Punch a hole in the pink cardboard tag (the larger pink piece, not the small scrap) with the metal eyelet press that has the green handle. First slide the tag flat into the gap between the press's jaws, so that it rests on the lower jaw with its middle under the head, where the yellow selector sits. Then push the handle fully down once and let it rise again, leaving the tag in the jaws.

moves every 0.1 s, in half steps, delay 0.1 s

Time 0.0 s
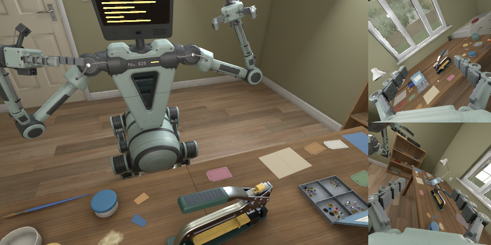C535 R420551396600507494496468405116e342627424 L543534449486507401406530515116e587607505

hold
L503510494502500500500
L506522487504502499495
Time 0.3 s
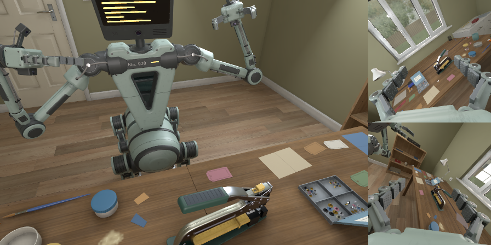C535 R420551396600507494496468405116e342627424 L543534449486507401406530515116e587607505

L510542477509504497500
L515560468515504496490
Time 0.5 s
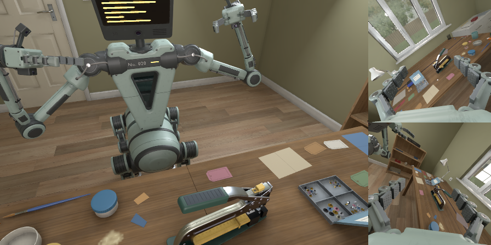C535 R420551396600507494496468405116e342627424 L544537447485509402406530517116e586609505

L519576458517506495500
L521586453519508493485
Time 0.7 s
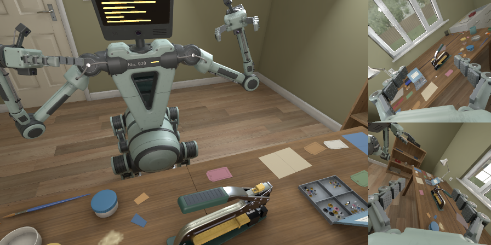C535 R420551396600507494496468405116e342627424 L546545443483516403407531521115e584614503

L524592451521508493500
L524592451523506493494
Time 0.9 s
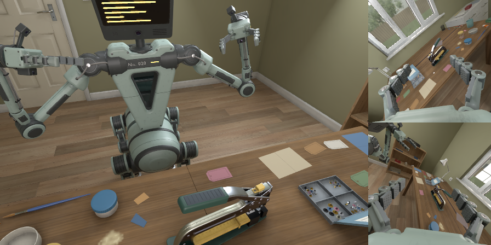C535 R420551396600507494496468405116e342627424 L549555437480523405409531526101e580622502

L522592449523506493500
L518592446523508493494
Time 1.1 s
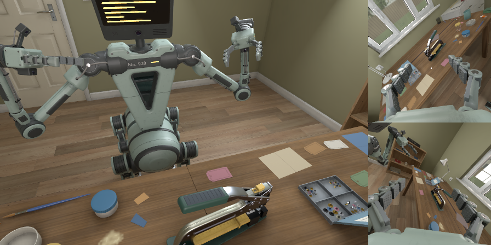C535 R420551396600507494496468405116e342627424 L551565432478532408410531532095e576628502

L512592445524508491500
L509590443526508490494
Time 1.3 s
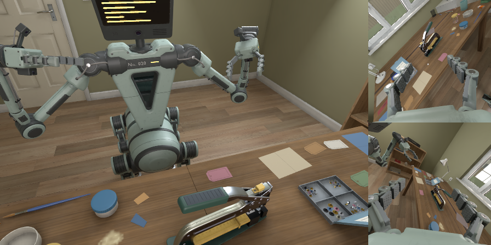C535 R420551396600507494496468405116e342627424 L553576426476540412412530538090e573632503

L501586438528508490500
L494584434528508490493
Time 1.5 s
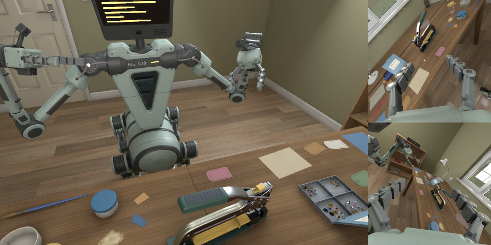C535 R420551396600507494496468405116e342627424 L554586419474550417415529544085e572632505

L484578431528508490500
L476574430530510490494
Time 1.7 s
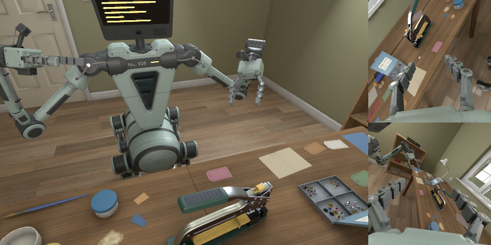C535 R420551396600507494496468405116e342627424 L553595411473560424418526550078e574629507

L472566433528510492500
L469556437526508492500e539440445
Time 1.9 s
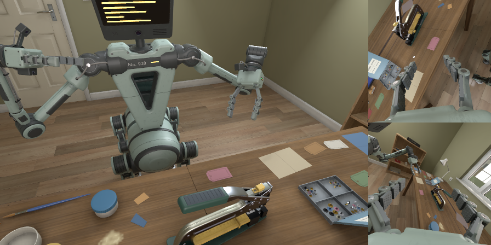C535 R420551396600507494496468405116e342627424 L550603403472569434421523557074e580621505

L469550441524508491495e521466416
L465546438524508491500e499496391
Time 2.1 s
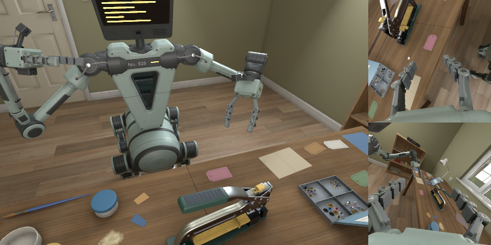C535 R420551396600507494496468405116e342627424 L546610396472576442424519562072e584614499

L460546433526508492494e481512374
L454546430528510492500e469512370
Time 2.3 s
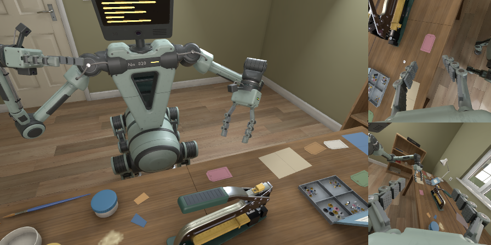C535 R420551396600507494496468405116e342627423 L543614391472581449426516565069e585614487

L450548428528510490495
L454544432526508490500e464488391
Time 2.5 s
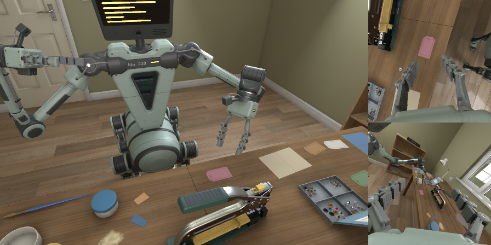C535 R420551396600507494496468405116e342627424 L537621382473588462430509571062e581615473

L460538441522508491500e477466415
L472528455515506494500e483472441
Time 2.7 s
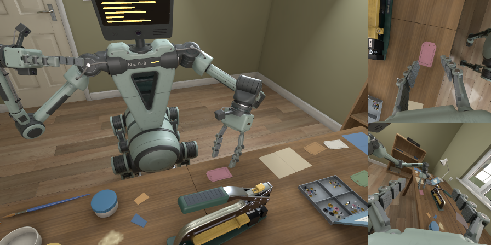C535 R420551396600507494496468405116e342627423 L533625376474592470432505574059e577614460

L482518469511502496500e488480462
L492508485e495488483
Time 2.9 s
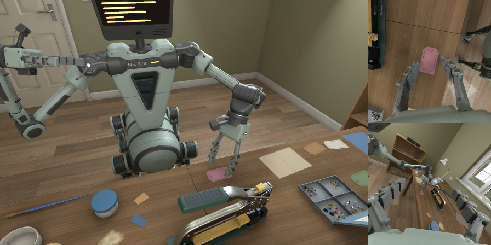C535 R420551396600507494496468405116e342627424 L529628371476594478435501576059e575611452

Le502492498
L502500498
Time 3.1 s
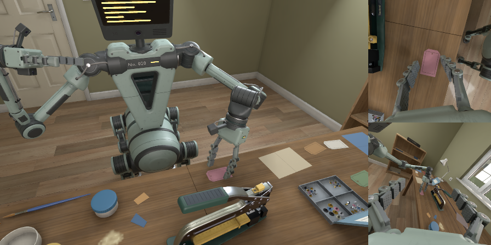C535 R420551396600507494496468405116e342627424 L528630369477595480435500576059e574609450

hold
L500500500500500500500
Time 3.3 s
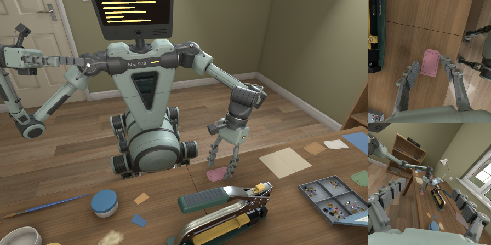C535 R420551396600507494496468405116e342627424 L528630369477595480435500576059e575609450

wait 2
L500510498
L501522496
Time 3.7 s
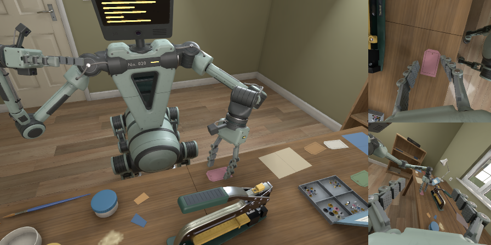C535 R420551396600507494496468405116e342627424 L528630369477595480435500576059e575609450

L501524496500498500500
L500518498500494500500
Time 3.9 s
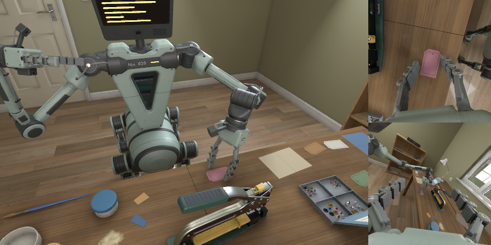C535 R420551396600507494496468405116e342627424 L528632368477595480435500576059e575610451

L500510500500486500500
L500510498500478500500
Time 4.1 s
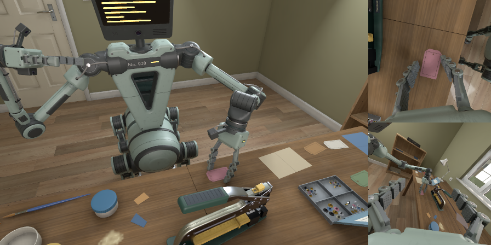C535 R420551397600507494496468405116e342627424 L528633368477595479433500575059e575610451

L498510498500470500500
L498510498500466500497
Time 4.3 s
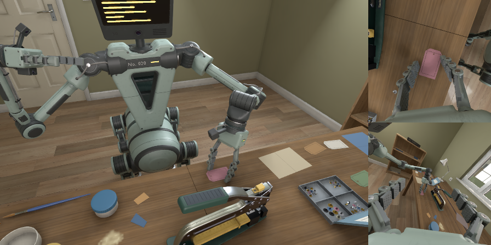C535 R420551397600507494496468405116e342627424 L528633368479595478428500569059e575611451

L500510498500464500500
L500510500500462500500
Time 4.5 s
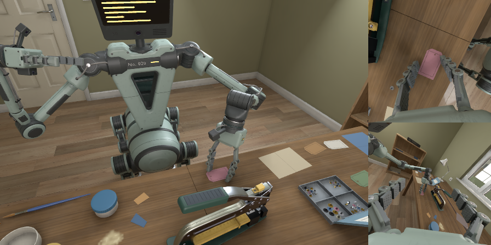C535 R420551397600507494496468405116e342627424 L528633368481595475420500560059e575611452

L500510500500462500500
L500510500500462500500
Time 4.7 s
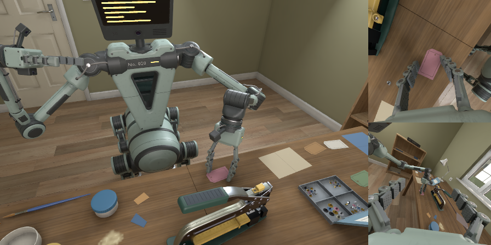C535 R420551397600507494496468405116e342627424 L528633368485595472412500548059e574612452

L502512500502462500500
L502512500502462500500
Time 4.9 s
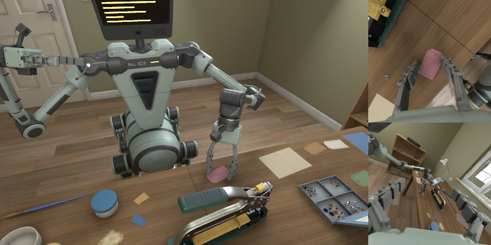C535 R420551397600507494496468405116e342627424 L528633368489595470406501535057e574612452

L500512500502462500500
L500512500502462500500
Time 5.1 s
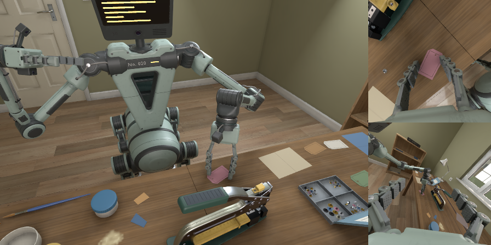C535 R420551397600507494496468405116e342627424 L529633368494595469402501522057e573613451

L500512500502462502500e501492494
L502512502502464502500e503488494
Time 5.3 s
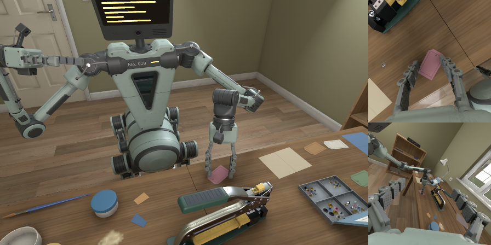C535 R420551397600507494496468405116e342627424 L529633368498595469400501508057e572613450

L502512502502464500500e501490494
L502512502502462500500e502484490
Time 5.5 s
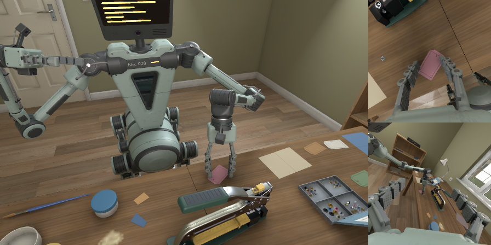C535 R420551397600507494496468405116e342627423 L529633368502595468400500495057e573611449

L502512500502462500500e503480490
L502512500502462500500e502478488
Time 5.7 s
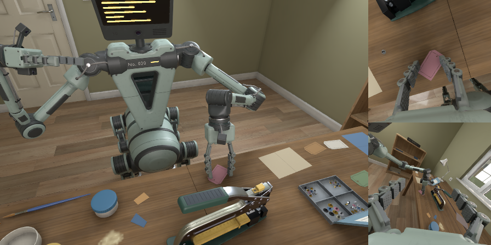C535 R420551397600507494496468405116e342627424 L529633368506595469402500481057e573609448

L502512500502462500500e502478488
L502512502502462500500e500478486
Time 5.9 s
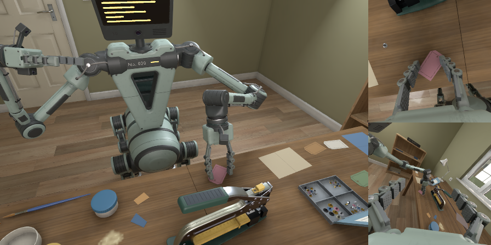C535 R420551397600507494496468405116e342627424 L529633368509595470404500471057e573606446

L502512502502462500500e498478486
L502512502502462500500e498478486
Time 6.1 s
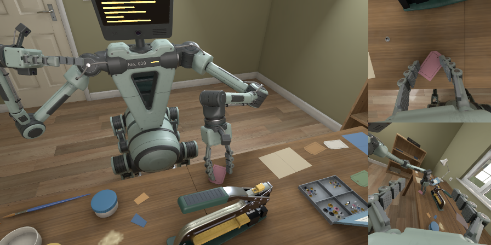C535 R420551397600507494496468405116e342627423 L529633368514595472411500455057e573604445

L502512502500462502500e496478485
L502512500500462500500e496478485
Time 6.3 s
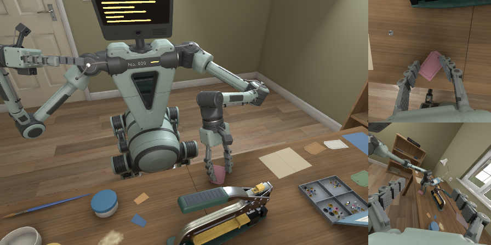C535 R420551397600507494496468405116e342627424 L529633368518595474418500443057e573601443

L502512500502462500500e495476483
L502512502502462500500e493476483
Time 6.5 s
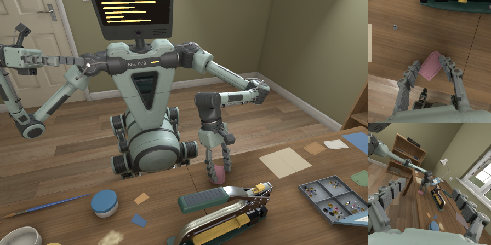C535 R420551397600507494496468405116e342627423 L529633368521595477427500432057e573598441

L502512502502462500500e494476485
L502512502502462500500e492480485
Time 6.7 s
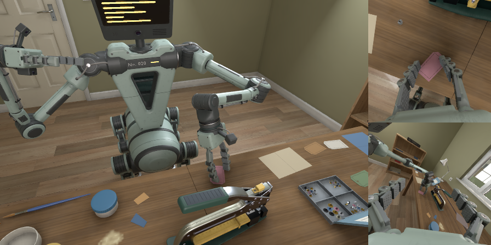C535 R420551397600507494496468405116e342627424 L529633368524595480437500422057e572595439

L502512502502462500500e492478485
L502512502500462500500e494476487
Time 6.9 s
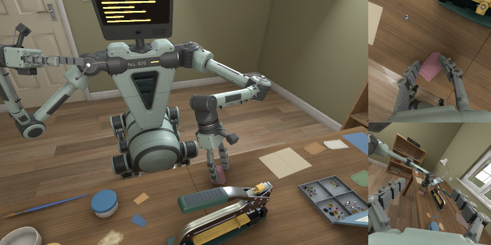C535 R420551397600507494496468405116e342627424 L529633368527595484449500414057e571592437

L502512502500462500500e490476484
L500512502502464500500e492476487
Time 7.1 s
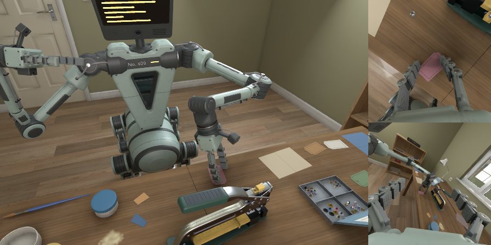C535 R420551397600507494496468405116e342627424 L529633368529595487461500408057e571589436

L500512500502468502500e494474489
L502512500502472500500e497476493
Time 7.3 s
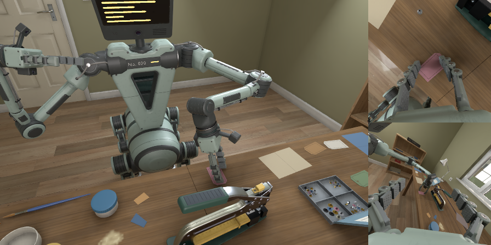C535 R420551397600507494496468405116e342627424 L529633368530595492474500404056e570586434

L502512502500480500500e495484493
L502512502500486500500e497488495
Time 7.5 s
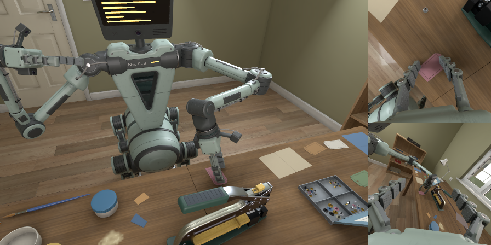C535 R420551397600507494496468405116e342627424 L529633368531595495484500401056e569583433

hold
hold
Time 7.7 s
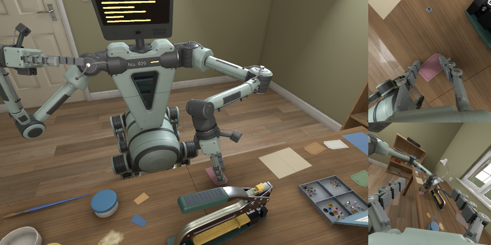C535 R420551397600507494496468405116e342627424 L529633368531595496488499401056e569581432

hold
hold
hold
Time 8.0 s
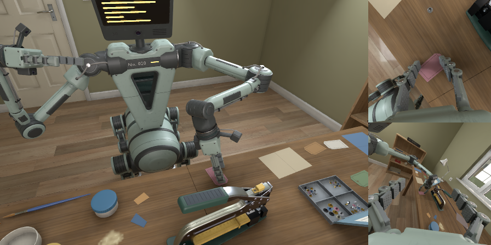C535 R420551397600507494496468405116e342627423 L529633368531595496489500401056e569581432

L500496500e498484498
L502484500502502500495e502468500
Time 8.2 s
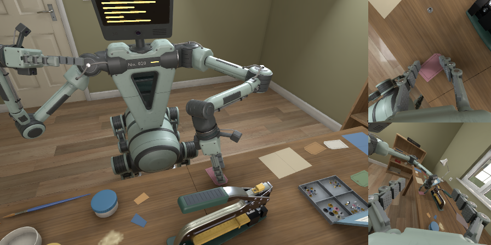C535 R420551397600507494496468405116e342627423 L529633368531595497490500401056e569581432

L503484494500512500500e504474501
L502492490498522500492e505490505
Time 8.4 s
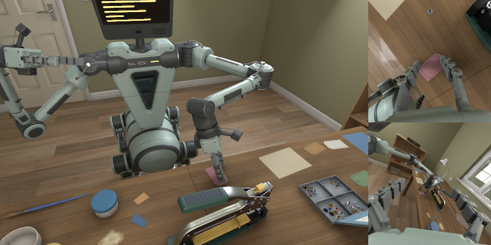C535 R420551396600507494496468405116e342627424 L530631368531595496487500401056e569577432

L502498486498530500500e507494507
L504498484500536498494
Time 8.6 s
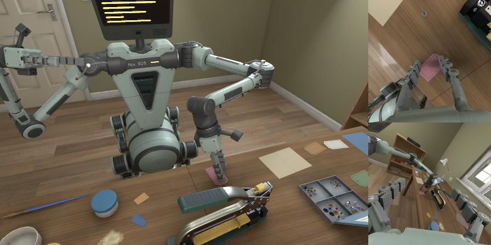C535 R420551396600507494496468405116e342627424 L530631367531595494481500402048e569576433

L502500484500538498500
L502502486500536500494
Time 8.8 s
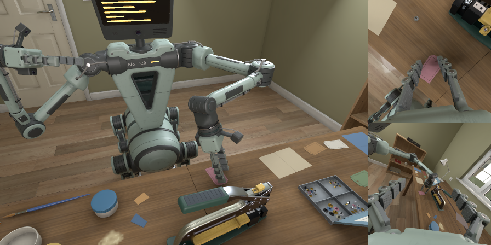C535 R420551396600507494496468405116e342627424 L530630365530595490467500405043e570575434

L502500486498536500500
L502500484498538500494
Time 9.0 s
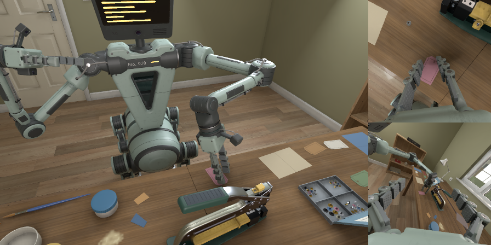C535 R420551396600507494496468405116e342627424 L531631363528595484451500413037e571575435

L502500484500536500500
L504500484500536498494
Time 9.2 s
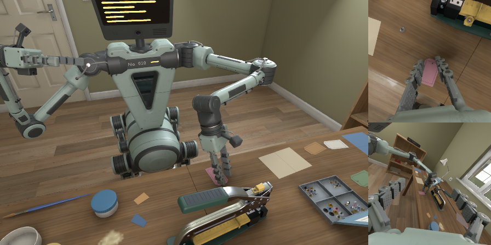C535 R420551396600507494496468405116e342627424 L531631362526595481442500419032e572575436

L504500484498536498500
L502502486498536500495
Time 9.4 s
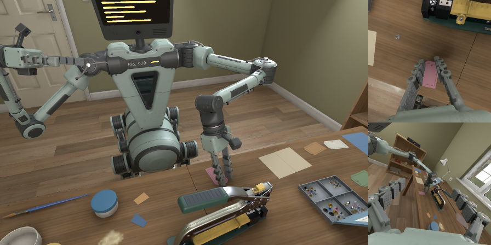C535 R420551396600507494496468405116e342627424 L531631360524595478431500428027e573575438

L502502486498536500500
L502500486498534500496
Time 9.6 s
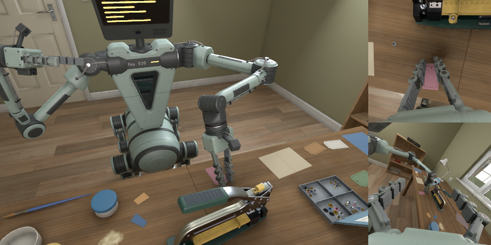C535 R420551396600507494496468405116e342627424 L532631358520594473419500441022e575576439

L502500488500530500500
L502502490500524500500
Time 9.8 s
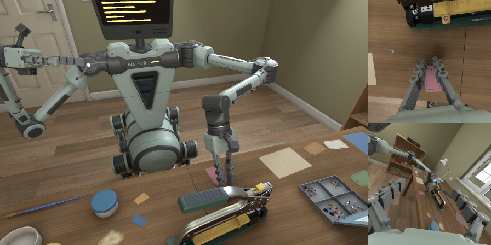C535 R420551396600507494496468405116e342627424 L532631357516594470412500452018e576576441

L501512494500514500500
L500520500
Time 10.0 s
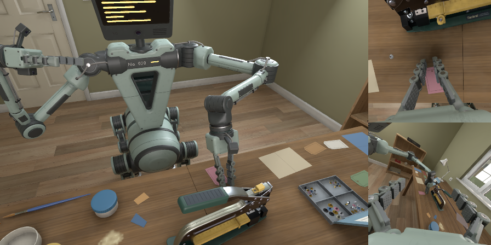C535 R420551396600507494496468405116e342627424 L532631356514594469409500458018e576576441

L497514506
L494508513
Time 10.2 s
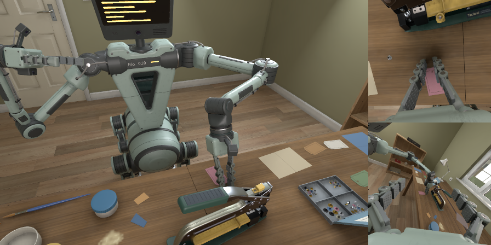C535 R420551397600507494496468405116e342627424 L532633356514594469408500460018e577577442

L490508523500504500500
L488508528502508500500
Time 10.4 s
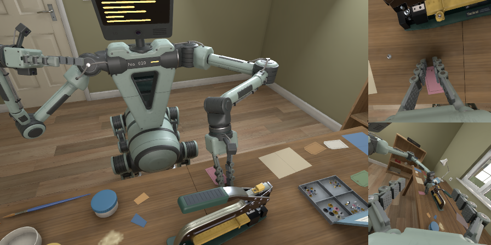C535 R420551396600507494496468405116e342627424 L532633357514594468408500460018e577577442

L482508536502510500500
L480508541502512500500
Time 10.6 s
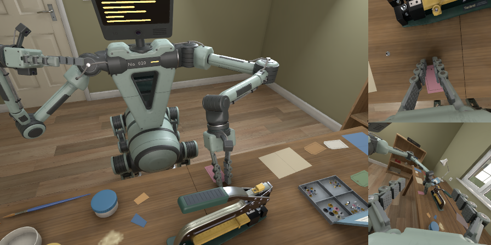C535 R420551397600507494496468405116e342627424 L530633360513594467407500464018e578577444

L481508546502514500500e513498520
L483508546504512501500e513494520
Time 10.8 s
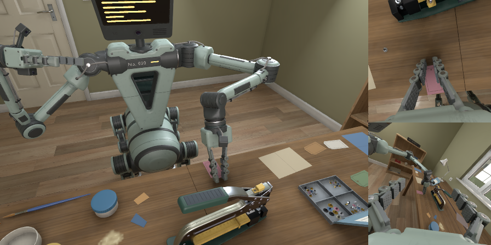C535 R420551396600507494496468405116e342627424 L528633365511593466405500468018e579578446

L486508536504510501500
L490506527504508501500
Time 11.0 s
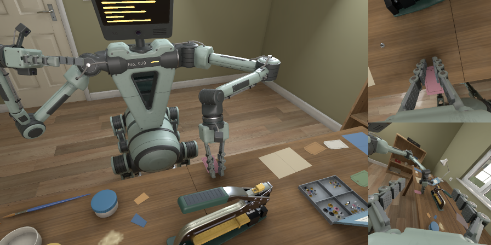C535 R420551396600507494496468405116e342627424 L526633369510594466404500473018e581577448

L494494515
L496484512502500500520
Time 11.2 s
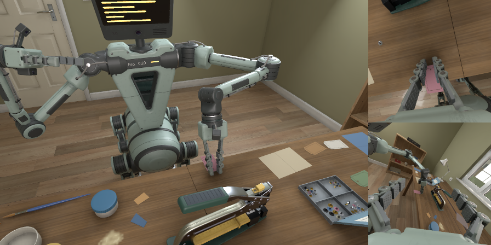C535 R420551396600507494496468405116e342627424 L525633371508594467403500475018e582577450

L492484529500498500500
L486496552500496500537
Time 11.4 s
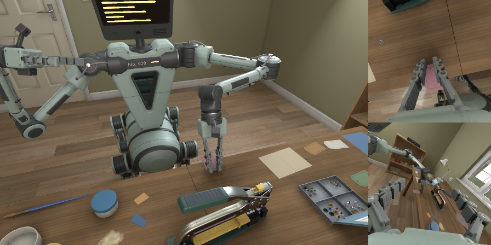C535 R420551396600507494496468405116e342627424 L524631373509594467403500475018e582576450

L484504562500496500500
L485506558502496500540
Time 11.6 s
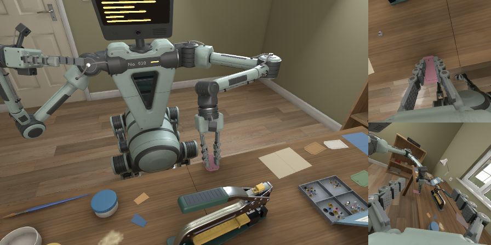C535 R420551396600507494496468405116e342627424 L523630378509594466403500474022e583576452

L487504545
L492504529500498500500
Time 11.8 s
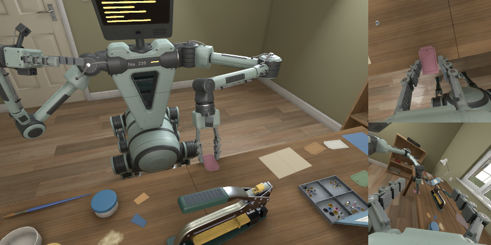C535 R420551396600507494496468405116e342627424 L521631384509594467404500473047e584576455

L496502514
L499500504
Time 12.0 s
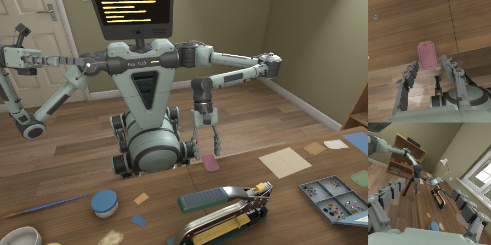C535 R420551396600507494496468405116e342627424 L520631388510594466404500472062e585577456

L500500500502500500500
L500500500
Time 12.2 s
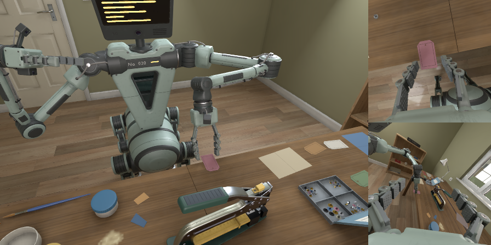C535 R420551396600507494496468405116e342627424 L520631388510594467404500472062e585577456

hold
hold
L504504503500504500500
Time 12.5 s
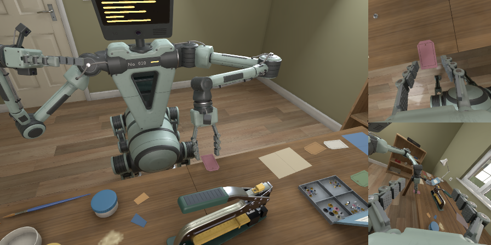C535 R420551396600507494496468405116e342627424 L520631388510594467404500472062e585577455

L507508505500506500500
L507512507500506500500
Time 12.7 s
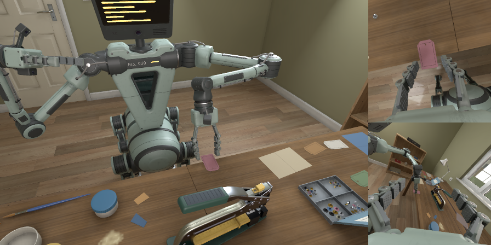C535 R420551396600507494496468405116e342627424 L520632389509594467404500473062e585577456

L503514507
L500510502
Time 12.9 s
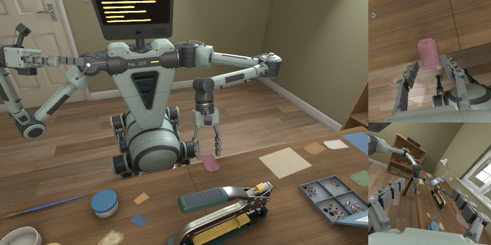C535 R420551396600507494496468405116e342627424 L521633389509594467403500475062e586577458

L500504500
hold
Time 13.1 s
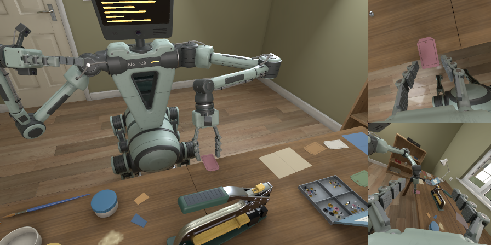C535 R420551396600507494496468405116e342627424 L521634390508594467403500475062e586578458

L500500500500500500479
hold
hold
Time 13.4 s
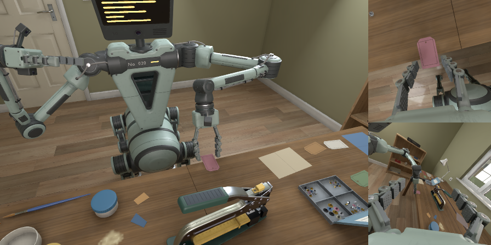C535 R420551396600507494496468405116e342627424 L521634390508594467403500475062e586578458

hold
hold
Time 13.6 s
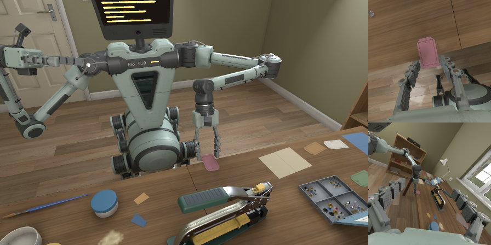C535 R420551396600507494496468405116e342627424 L521634390508594467403500475049e586578458

hold
hold
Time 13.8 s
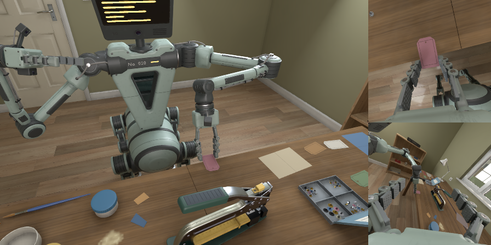C535 R420551396600507494496468405116e342627424 L521634390508594467403500475047e586578458

L500500500500500500493
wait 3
L500500500500500500504
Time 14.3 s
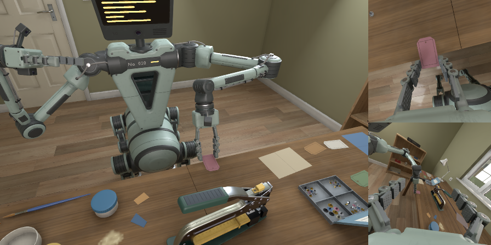C535 R420551396600507494496468405116e342627424 L521634390508594467403500475047e586578458

hold
hold
L502486498e498488498
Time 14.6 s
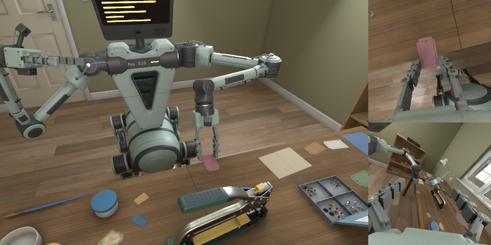C535 R420551396600507494496468405116e342627424 L521634390508594467403500475047e586578458

L503470492e498482500
L508460475500498500500e494480489
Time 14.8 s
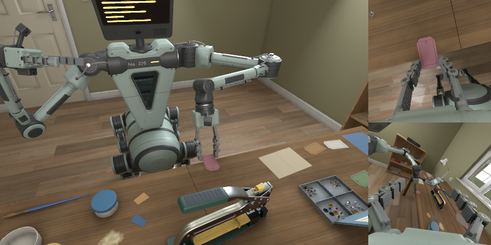C535 R420551396600507494496468405116e342627424 L521634390508594467403500475047e586577458

L515458454500494500500e493480483
L525470429500492500500
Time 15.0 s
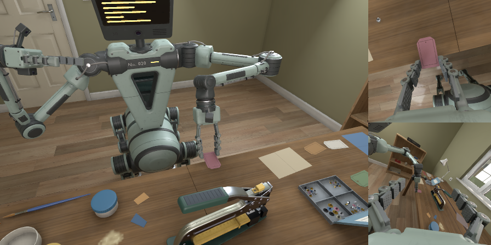C535 R420551396600507494496468405116e342627423 L522630388508594467403500475047e585575457

L530486411500490500500
L531494404498488500500
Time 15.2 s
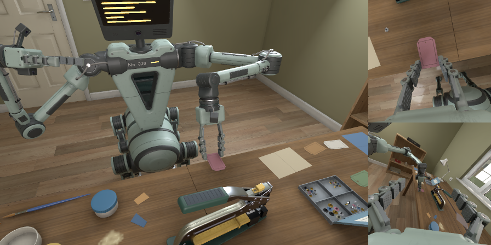C535 R420551396600507494496468405116e342627423 L524625382509594467404500473047e584573454

L531496404498488500500
L529496415498490498500
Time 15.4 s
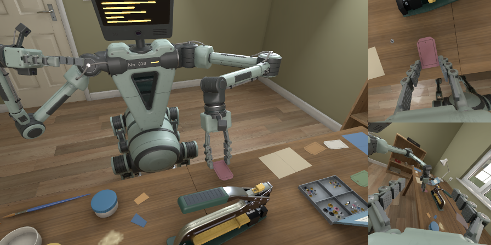C535 R420551396600507494496468405116e342627423 L527624372510594469405500469047e581573449

L525498431498490498500
L516498450
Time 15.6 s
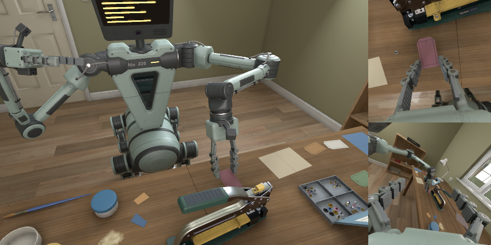C535 R420551396600507494496468405116e342627423 L531624361512594469407500464047e578573444

L511500467496496499500
L506500485
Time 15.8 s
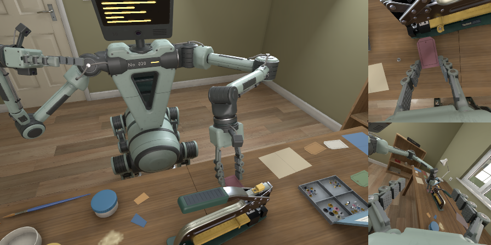C535 R420551396600507494496468405116e342627423 L534623353513594470408500461047e576573441

hold
hold
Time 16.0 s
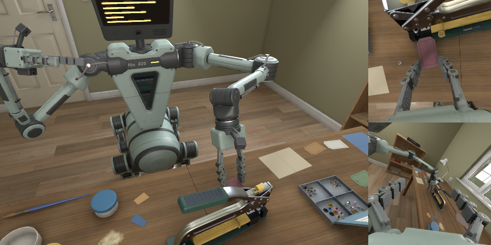C535 R420551396600507494496468405116e342627423 L535623351514594468408500460047e575573440

L500502500
hold
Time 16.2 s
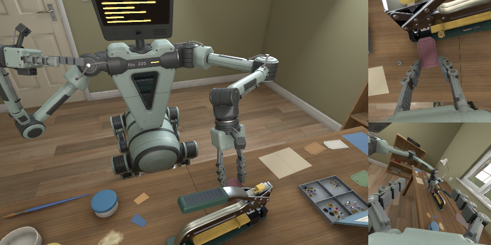C535 R420551396600507494496468405116e342627423 L535623351514594468408500460047e575573440

hold
hold
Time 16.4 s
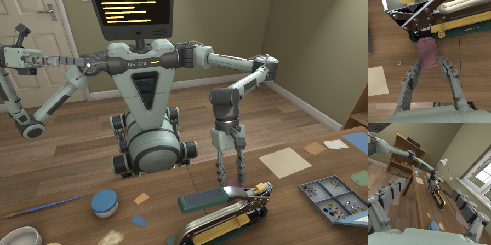C535 R420551396600507494496468405116e342627423 L535623351514594468408500460047e575574440

L504500486502498500500e493490493
L510500471
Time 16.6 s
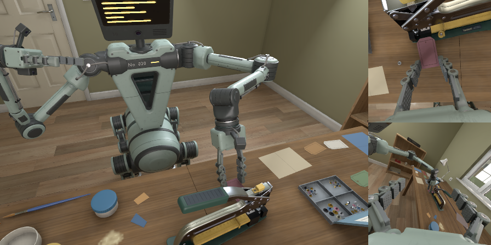C535 R420551396600507494496468405116e342627423 L535624351514594468408500460047e575574440

L516498460
L517498458
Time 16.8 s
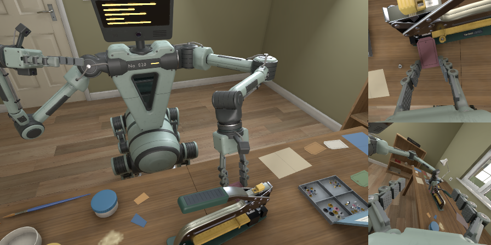C535 R420551396600507494496468405116e341627423 L536623347514594470409500459047e574572438

L519500458
L516500462
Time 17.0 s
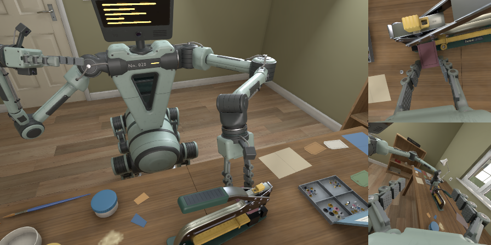C535 R420551396600507494496468405116e341627423 L538623344514594470409500459047e572572436

L513500470
L507500479
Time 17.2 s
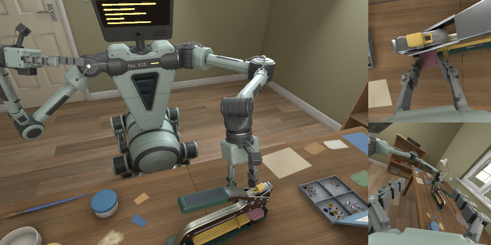C535 R420551396600507494496468405116e341627423 L540623338514594470409500459047e570573434

L503504490
L500506498498500500510
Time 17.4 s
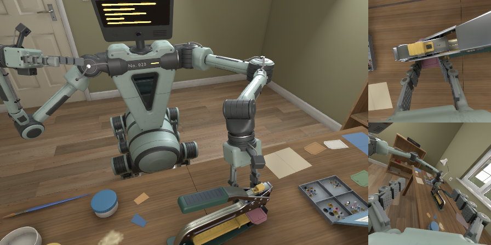C535 R420551396600507494496468405116e341627423 L541624336514594469409500459047e569573432

L500504500498500500508
hold
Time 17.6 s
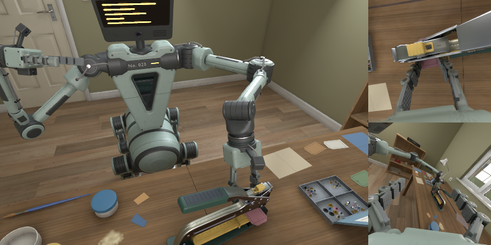C535 R420551396600507494496468405116e341627423 L541624336514594469409500459047e569573432

hold
hold
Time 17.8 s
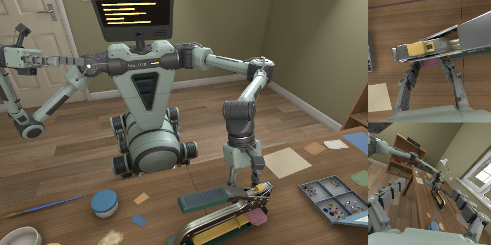C535 R420551396600507494496468405116e341627423 L541624336514594469409500459055e569573432

hold
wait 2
R510504489502502502496 L495494509
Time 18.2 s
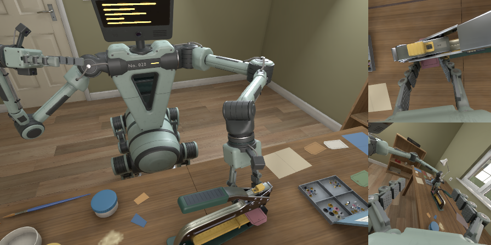C535 R420551396600507494496468405116e341627423 L541624336514594469409500459055e569573432

R522506477503502505488 L490488523
R534510463505504507500 L488482537
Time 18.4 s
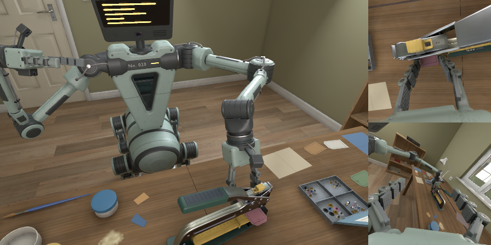C535 R422552395599508493496469405116e341626423 L540623338514594468409500459055e569573433

R544514450507506509478 L487476549
R554516437508508511500 L491468557
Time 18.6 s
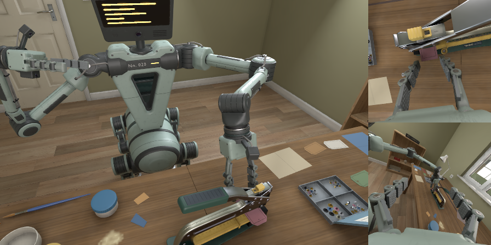C535 R426553390599512492496471405101e339623422 L539621343514594468409500459055e571572435

R562518428510510514487 L500460563
R566520427510510516500 L510452566
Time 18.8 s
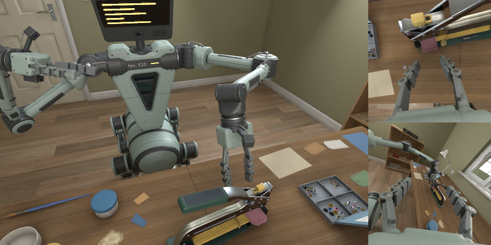C535 R433555383598517490495474404092e337617420 L538617349514594468409500459055e574571439

R564520425510512516482e499430453 L516452565
R562520425510512514500e528456437 L516458557
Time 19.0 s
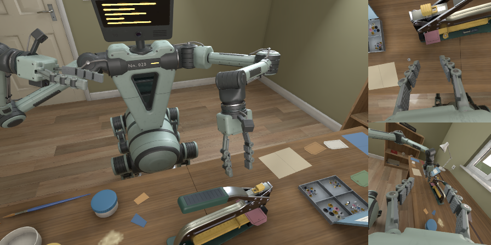C535 R441557375596524488493477403080e334607416 L539612357514594468409500459055e578569444

R564520425512512512483 L513466547
R564520425512512514500 L509474534
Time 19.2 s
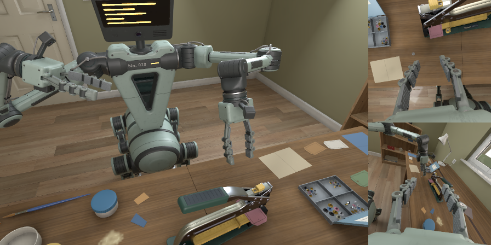C535 R448560367594530485491481402068e337602409 L540607363514594468409500459055e580567449

R566520425510510514483 L507484521
R566520425510510514500 L504494511
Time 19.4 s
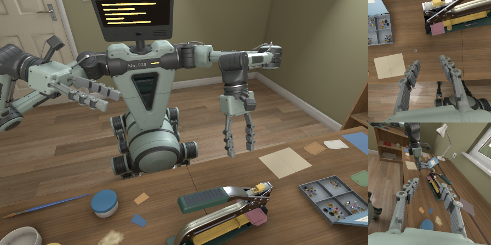C535 R455562359592536483488485402058e344600401 L541605366514594468409500459055e582566452

R566520425510510514482
R566518425510512514500
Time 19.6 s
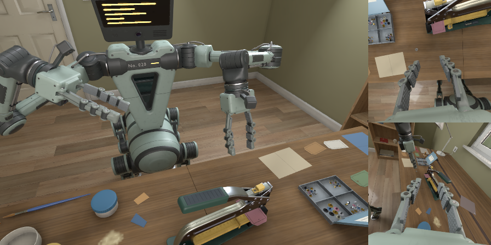C535 R462564350589542482486488402046e352598393 L542604367514594468409500459055e582566453

R566520425510512516483
R566520427510510516500
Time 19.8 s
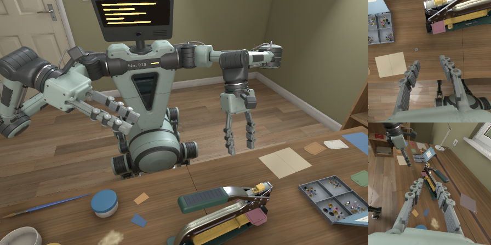C535 R470566342586547481483491402034e361596387 L542604367514594468409500459055e582566453

R568520425510510514483
R566520425510510514500
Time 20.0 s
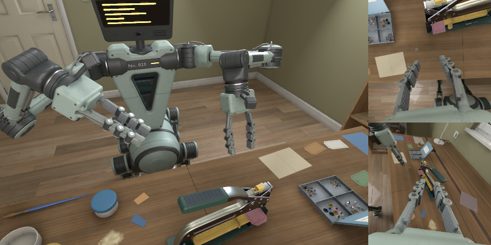C535 R477569334582553480481494402024e370592382 L542604367514594468409500459055e582566453

R566520427508510515487
R565520429508512513500
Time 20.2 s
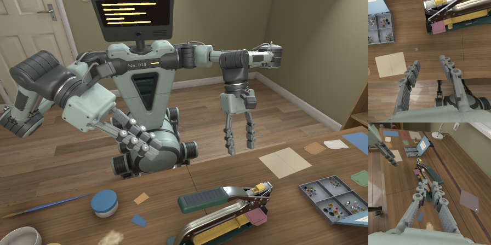C535 R485571326578559480478497403012e380588378 L542604367514594469409500459055e582566453

R563524433508510513492
R552534449505508509500
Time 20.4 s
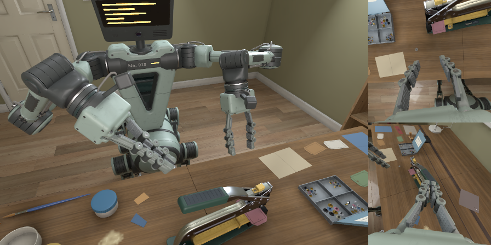C535 R492574318574564480474499403002e390584376 L542604367514594469409500459055e582566453

R541542468501506504500
R527538484
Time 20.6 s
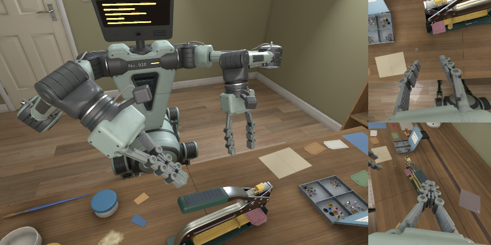C535 R497578313572567479472500404000e398581375 L542604367514594469409500459055e582566452

R517528495500502500500
R506514499
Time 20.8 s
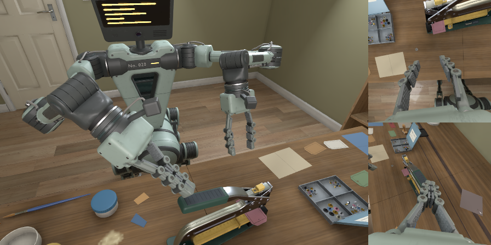C535 R500582312571567479472500404000e401582375 L542604367514594469409500459055e582566453

hold
hold
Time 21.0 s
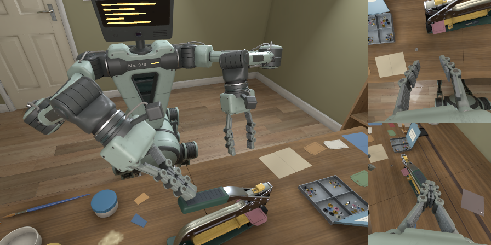C535 R500583312571567479471500404000e401583375 L542604367514594469409500459055e582566453

R498510498
R494524497
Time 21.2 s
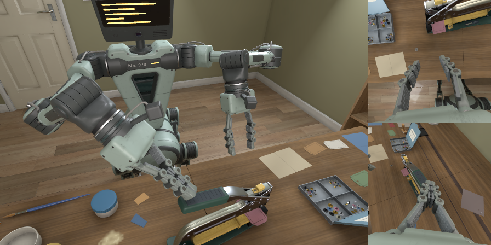C535 R500583312571567479471500404000e401583375 L542604367514594468409500459055e582566453

R490536497
R487544494
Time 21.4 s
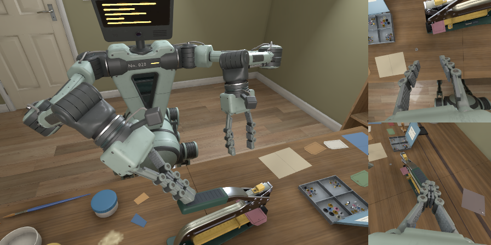C535 R500585312571567479471500404000e400584375 L542604367514594469409500459055e582566453

R489546494
R490540497
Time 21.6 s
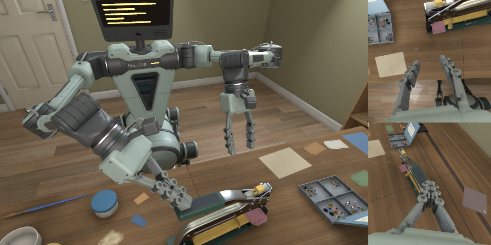C535 R498591311571567478471500404000e398587375 L542604367514594468409500459055e582566453

R494532497
R494526497
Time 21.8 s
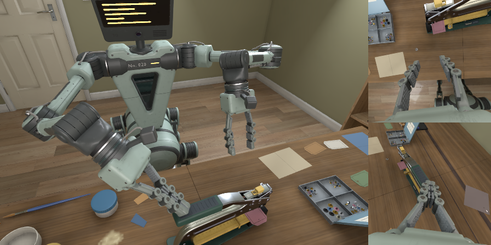C535 R497594311572566478471500404000e397590375 L542604367514594468409500459055e582566453

R492534497
R489544494
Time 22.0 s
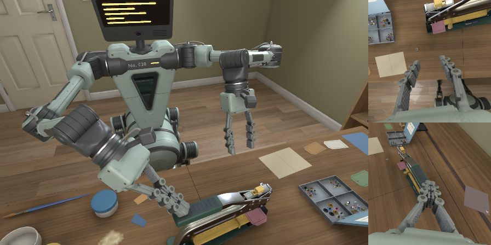C535 R497594311573565478471499404000e396591376 L542604367514594468409500459055e582566453

R487556494
R485564492
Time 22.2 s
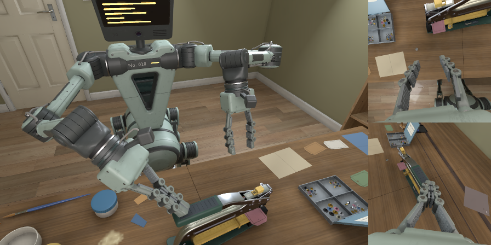C535 R497594311574563477472499404000e395592376 L542604367514594468409500459055e582566453

R483566491
hold
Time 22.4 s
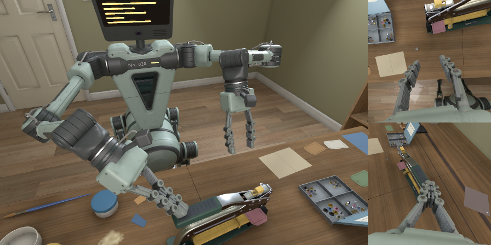C535 R496595311574563477472499404000e394593376 L542604367514594468409500459055e582566453

R493544493
hold
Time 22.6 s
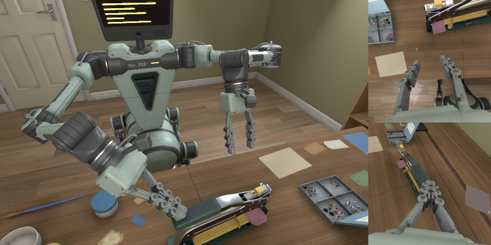C535 R496597310574564478472499404000e394594376 L542604367514594468409500459055e582566453

R493542493505500509497
R497530493
R501516496505502509506
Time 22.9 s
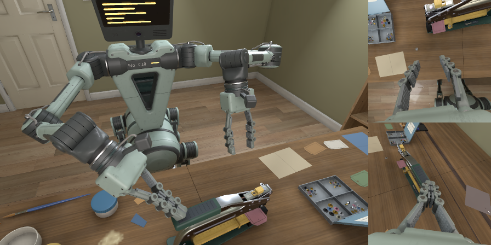C535 R496597310574563478472499404000e394594376 L541604367514594468409500459055e582566453

R508494499
R514470502503500505515
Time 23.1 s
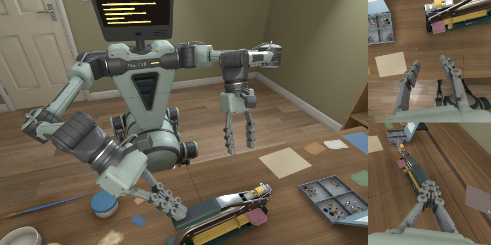C535 R496597310573565478472500404000e394593376 L541604367514594468409500459055e582566453

R519446507
R515438506500500502516
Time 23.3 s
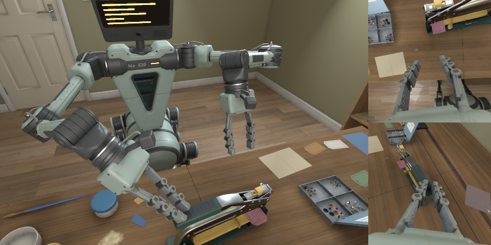C535 R497594311572566479472501404020e396590376 L541604367514594469409500459055e582566452

R503438507
R486436512500500500533e500472498
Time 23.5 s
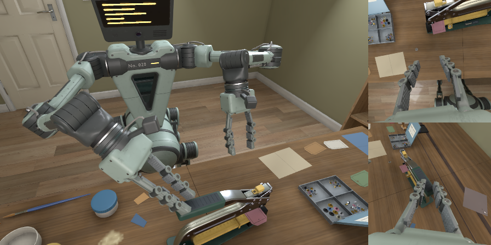C535 R499587311571567479472500404026e399585375 L542604367514594468409500459055e582566453

R457440518
R434450522500500500531
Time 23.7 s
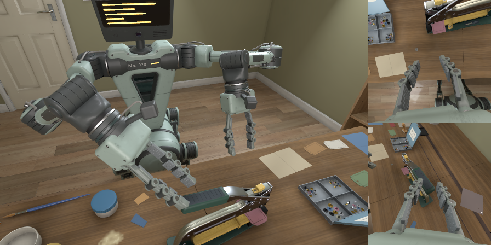C535 R498581313571567479472500404043e399582375 L542604367514594469409500459055e582566452

R430462522
R443470518500500500512
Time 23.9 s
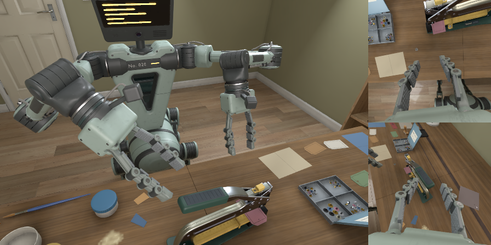C535 R490575315571567479471500404068e394581375 L542604367514594469409500459055e582566453

R460480512
R472486508
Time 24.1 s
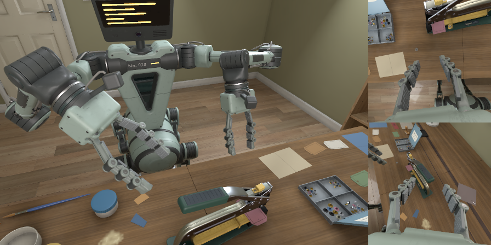C535 R484571317571567478471500404079e388580376 L542604367514594468409500459055e582566453

R487492504
R496498501
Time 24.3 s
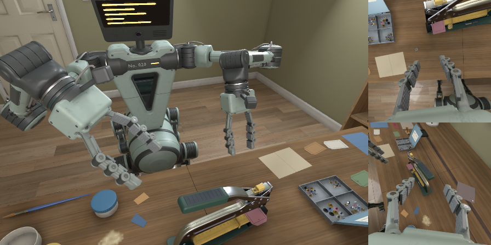C535 R481570318571567478471500404080e386580376 L542604367514594469409500459055e582566453

hold
hold
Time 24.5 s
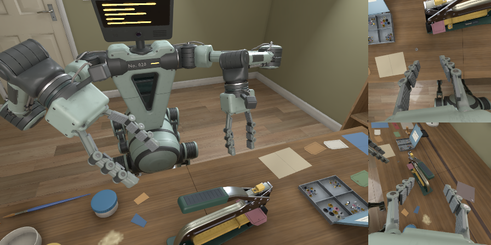C535 R480569318571567479471500404080e386580376 L542604367514594469409500459055e582566453

hold
hold
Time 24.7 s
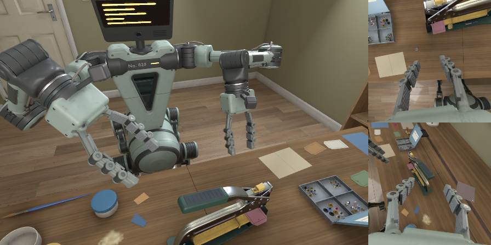C535 R480569318571567479471500404080e386580376 L542604367514594469409500459055e582566453

hold
hold
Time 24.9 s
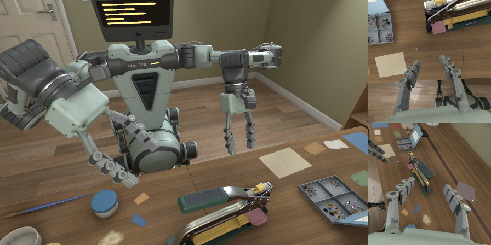C535 R480569318571567479471500404080e386580376 L542604367514594469409500459055e582566453

hold
hold
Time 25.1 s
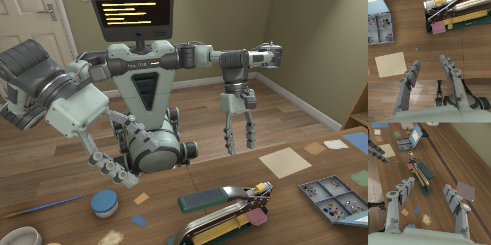C535 R480569318571567479471500404080e386580376 L542604367514594469409500459055e582566453

done
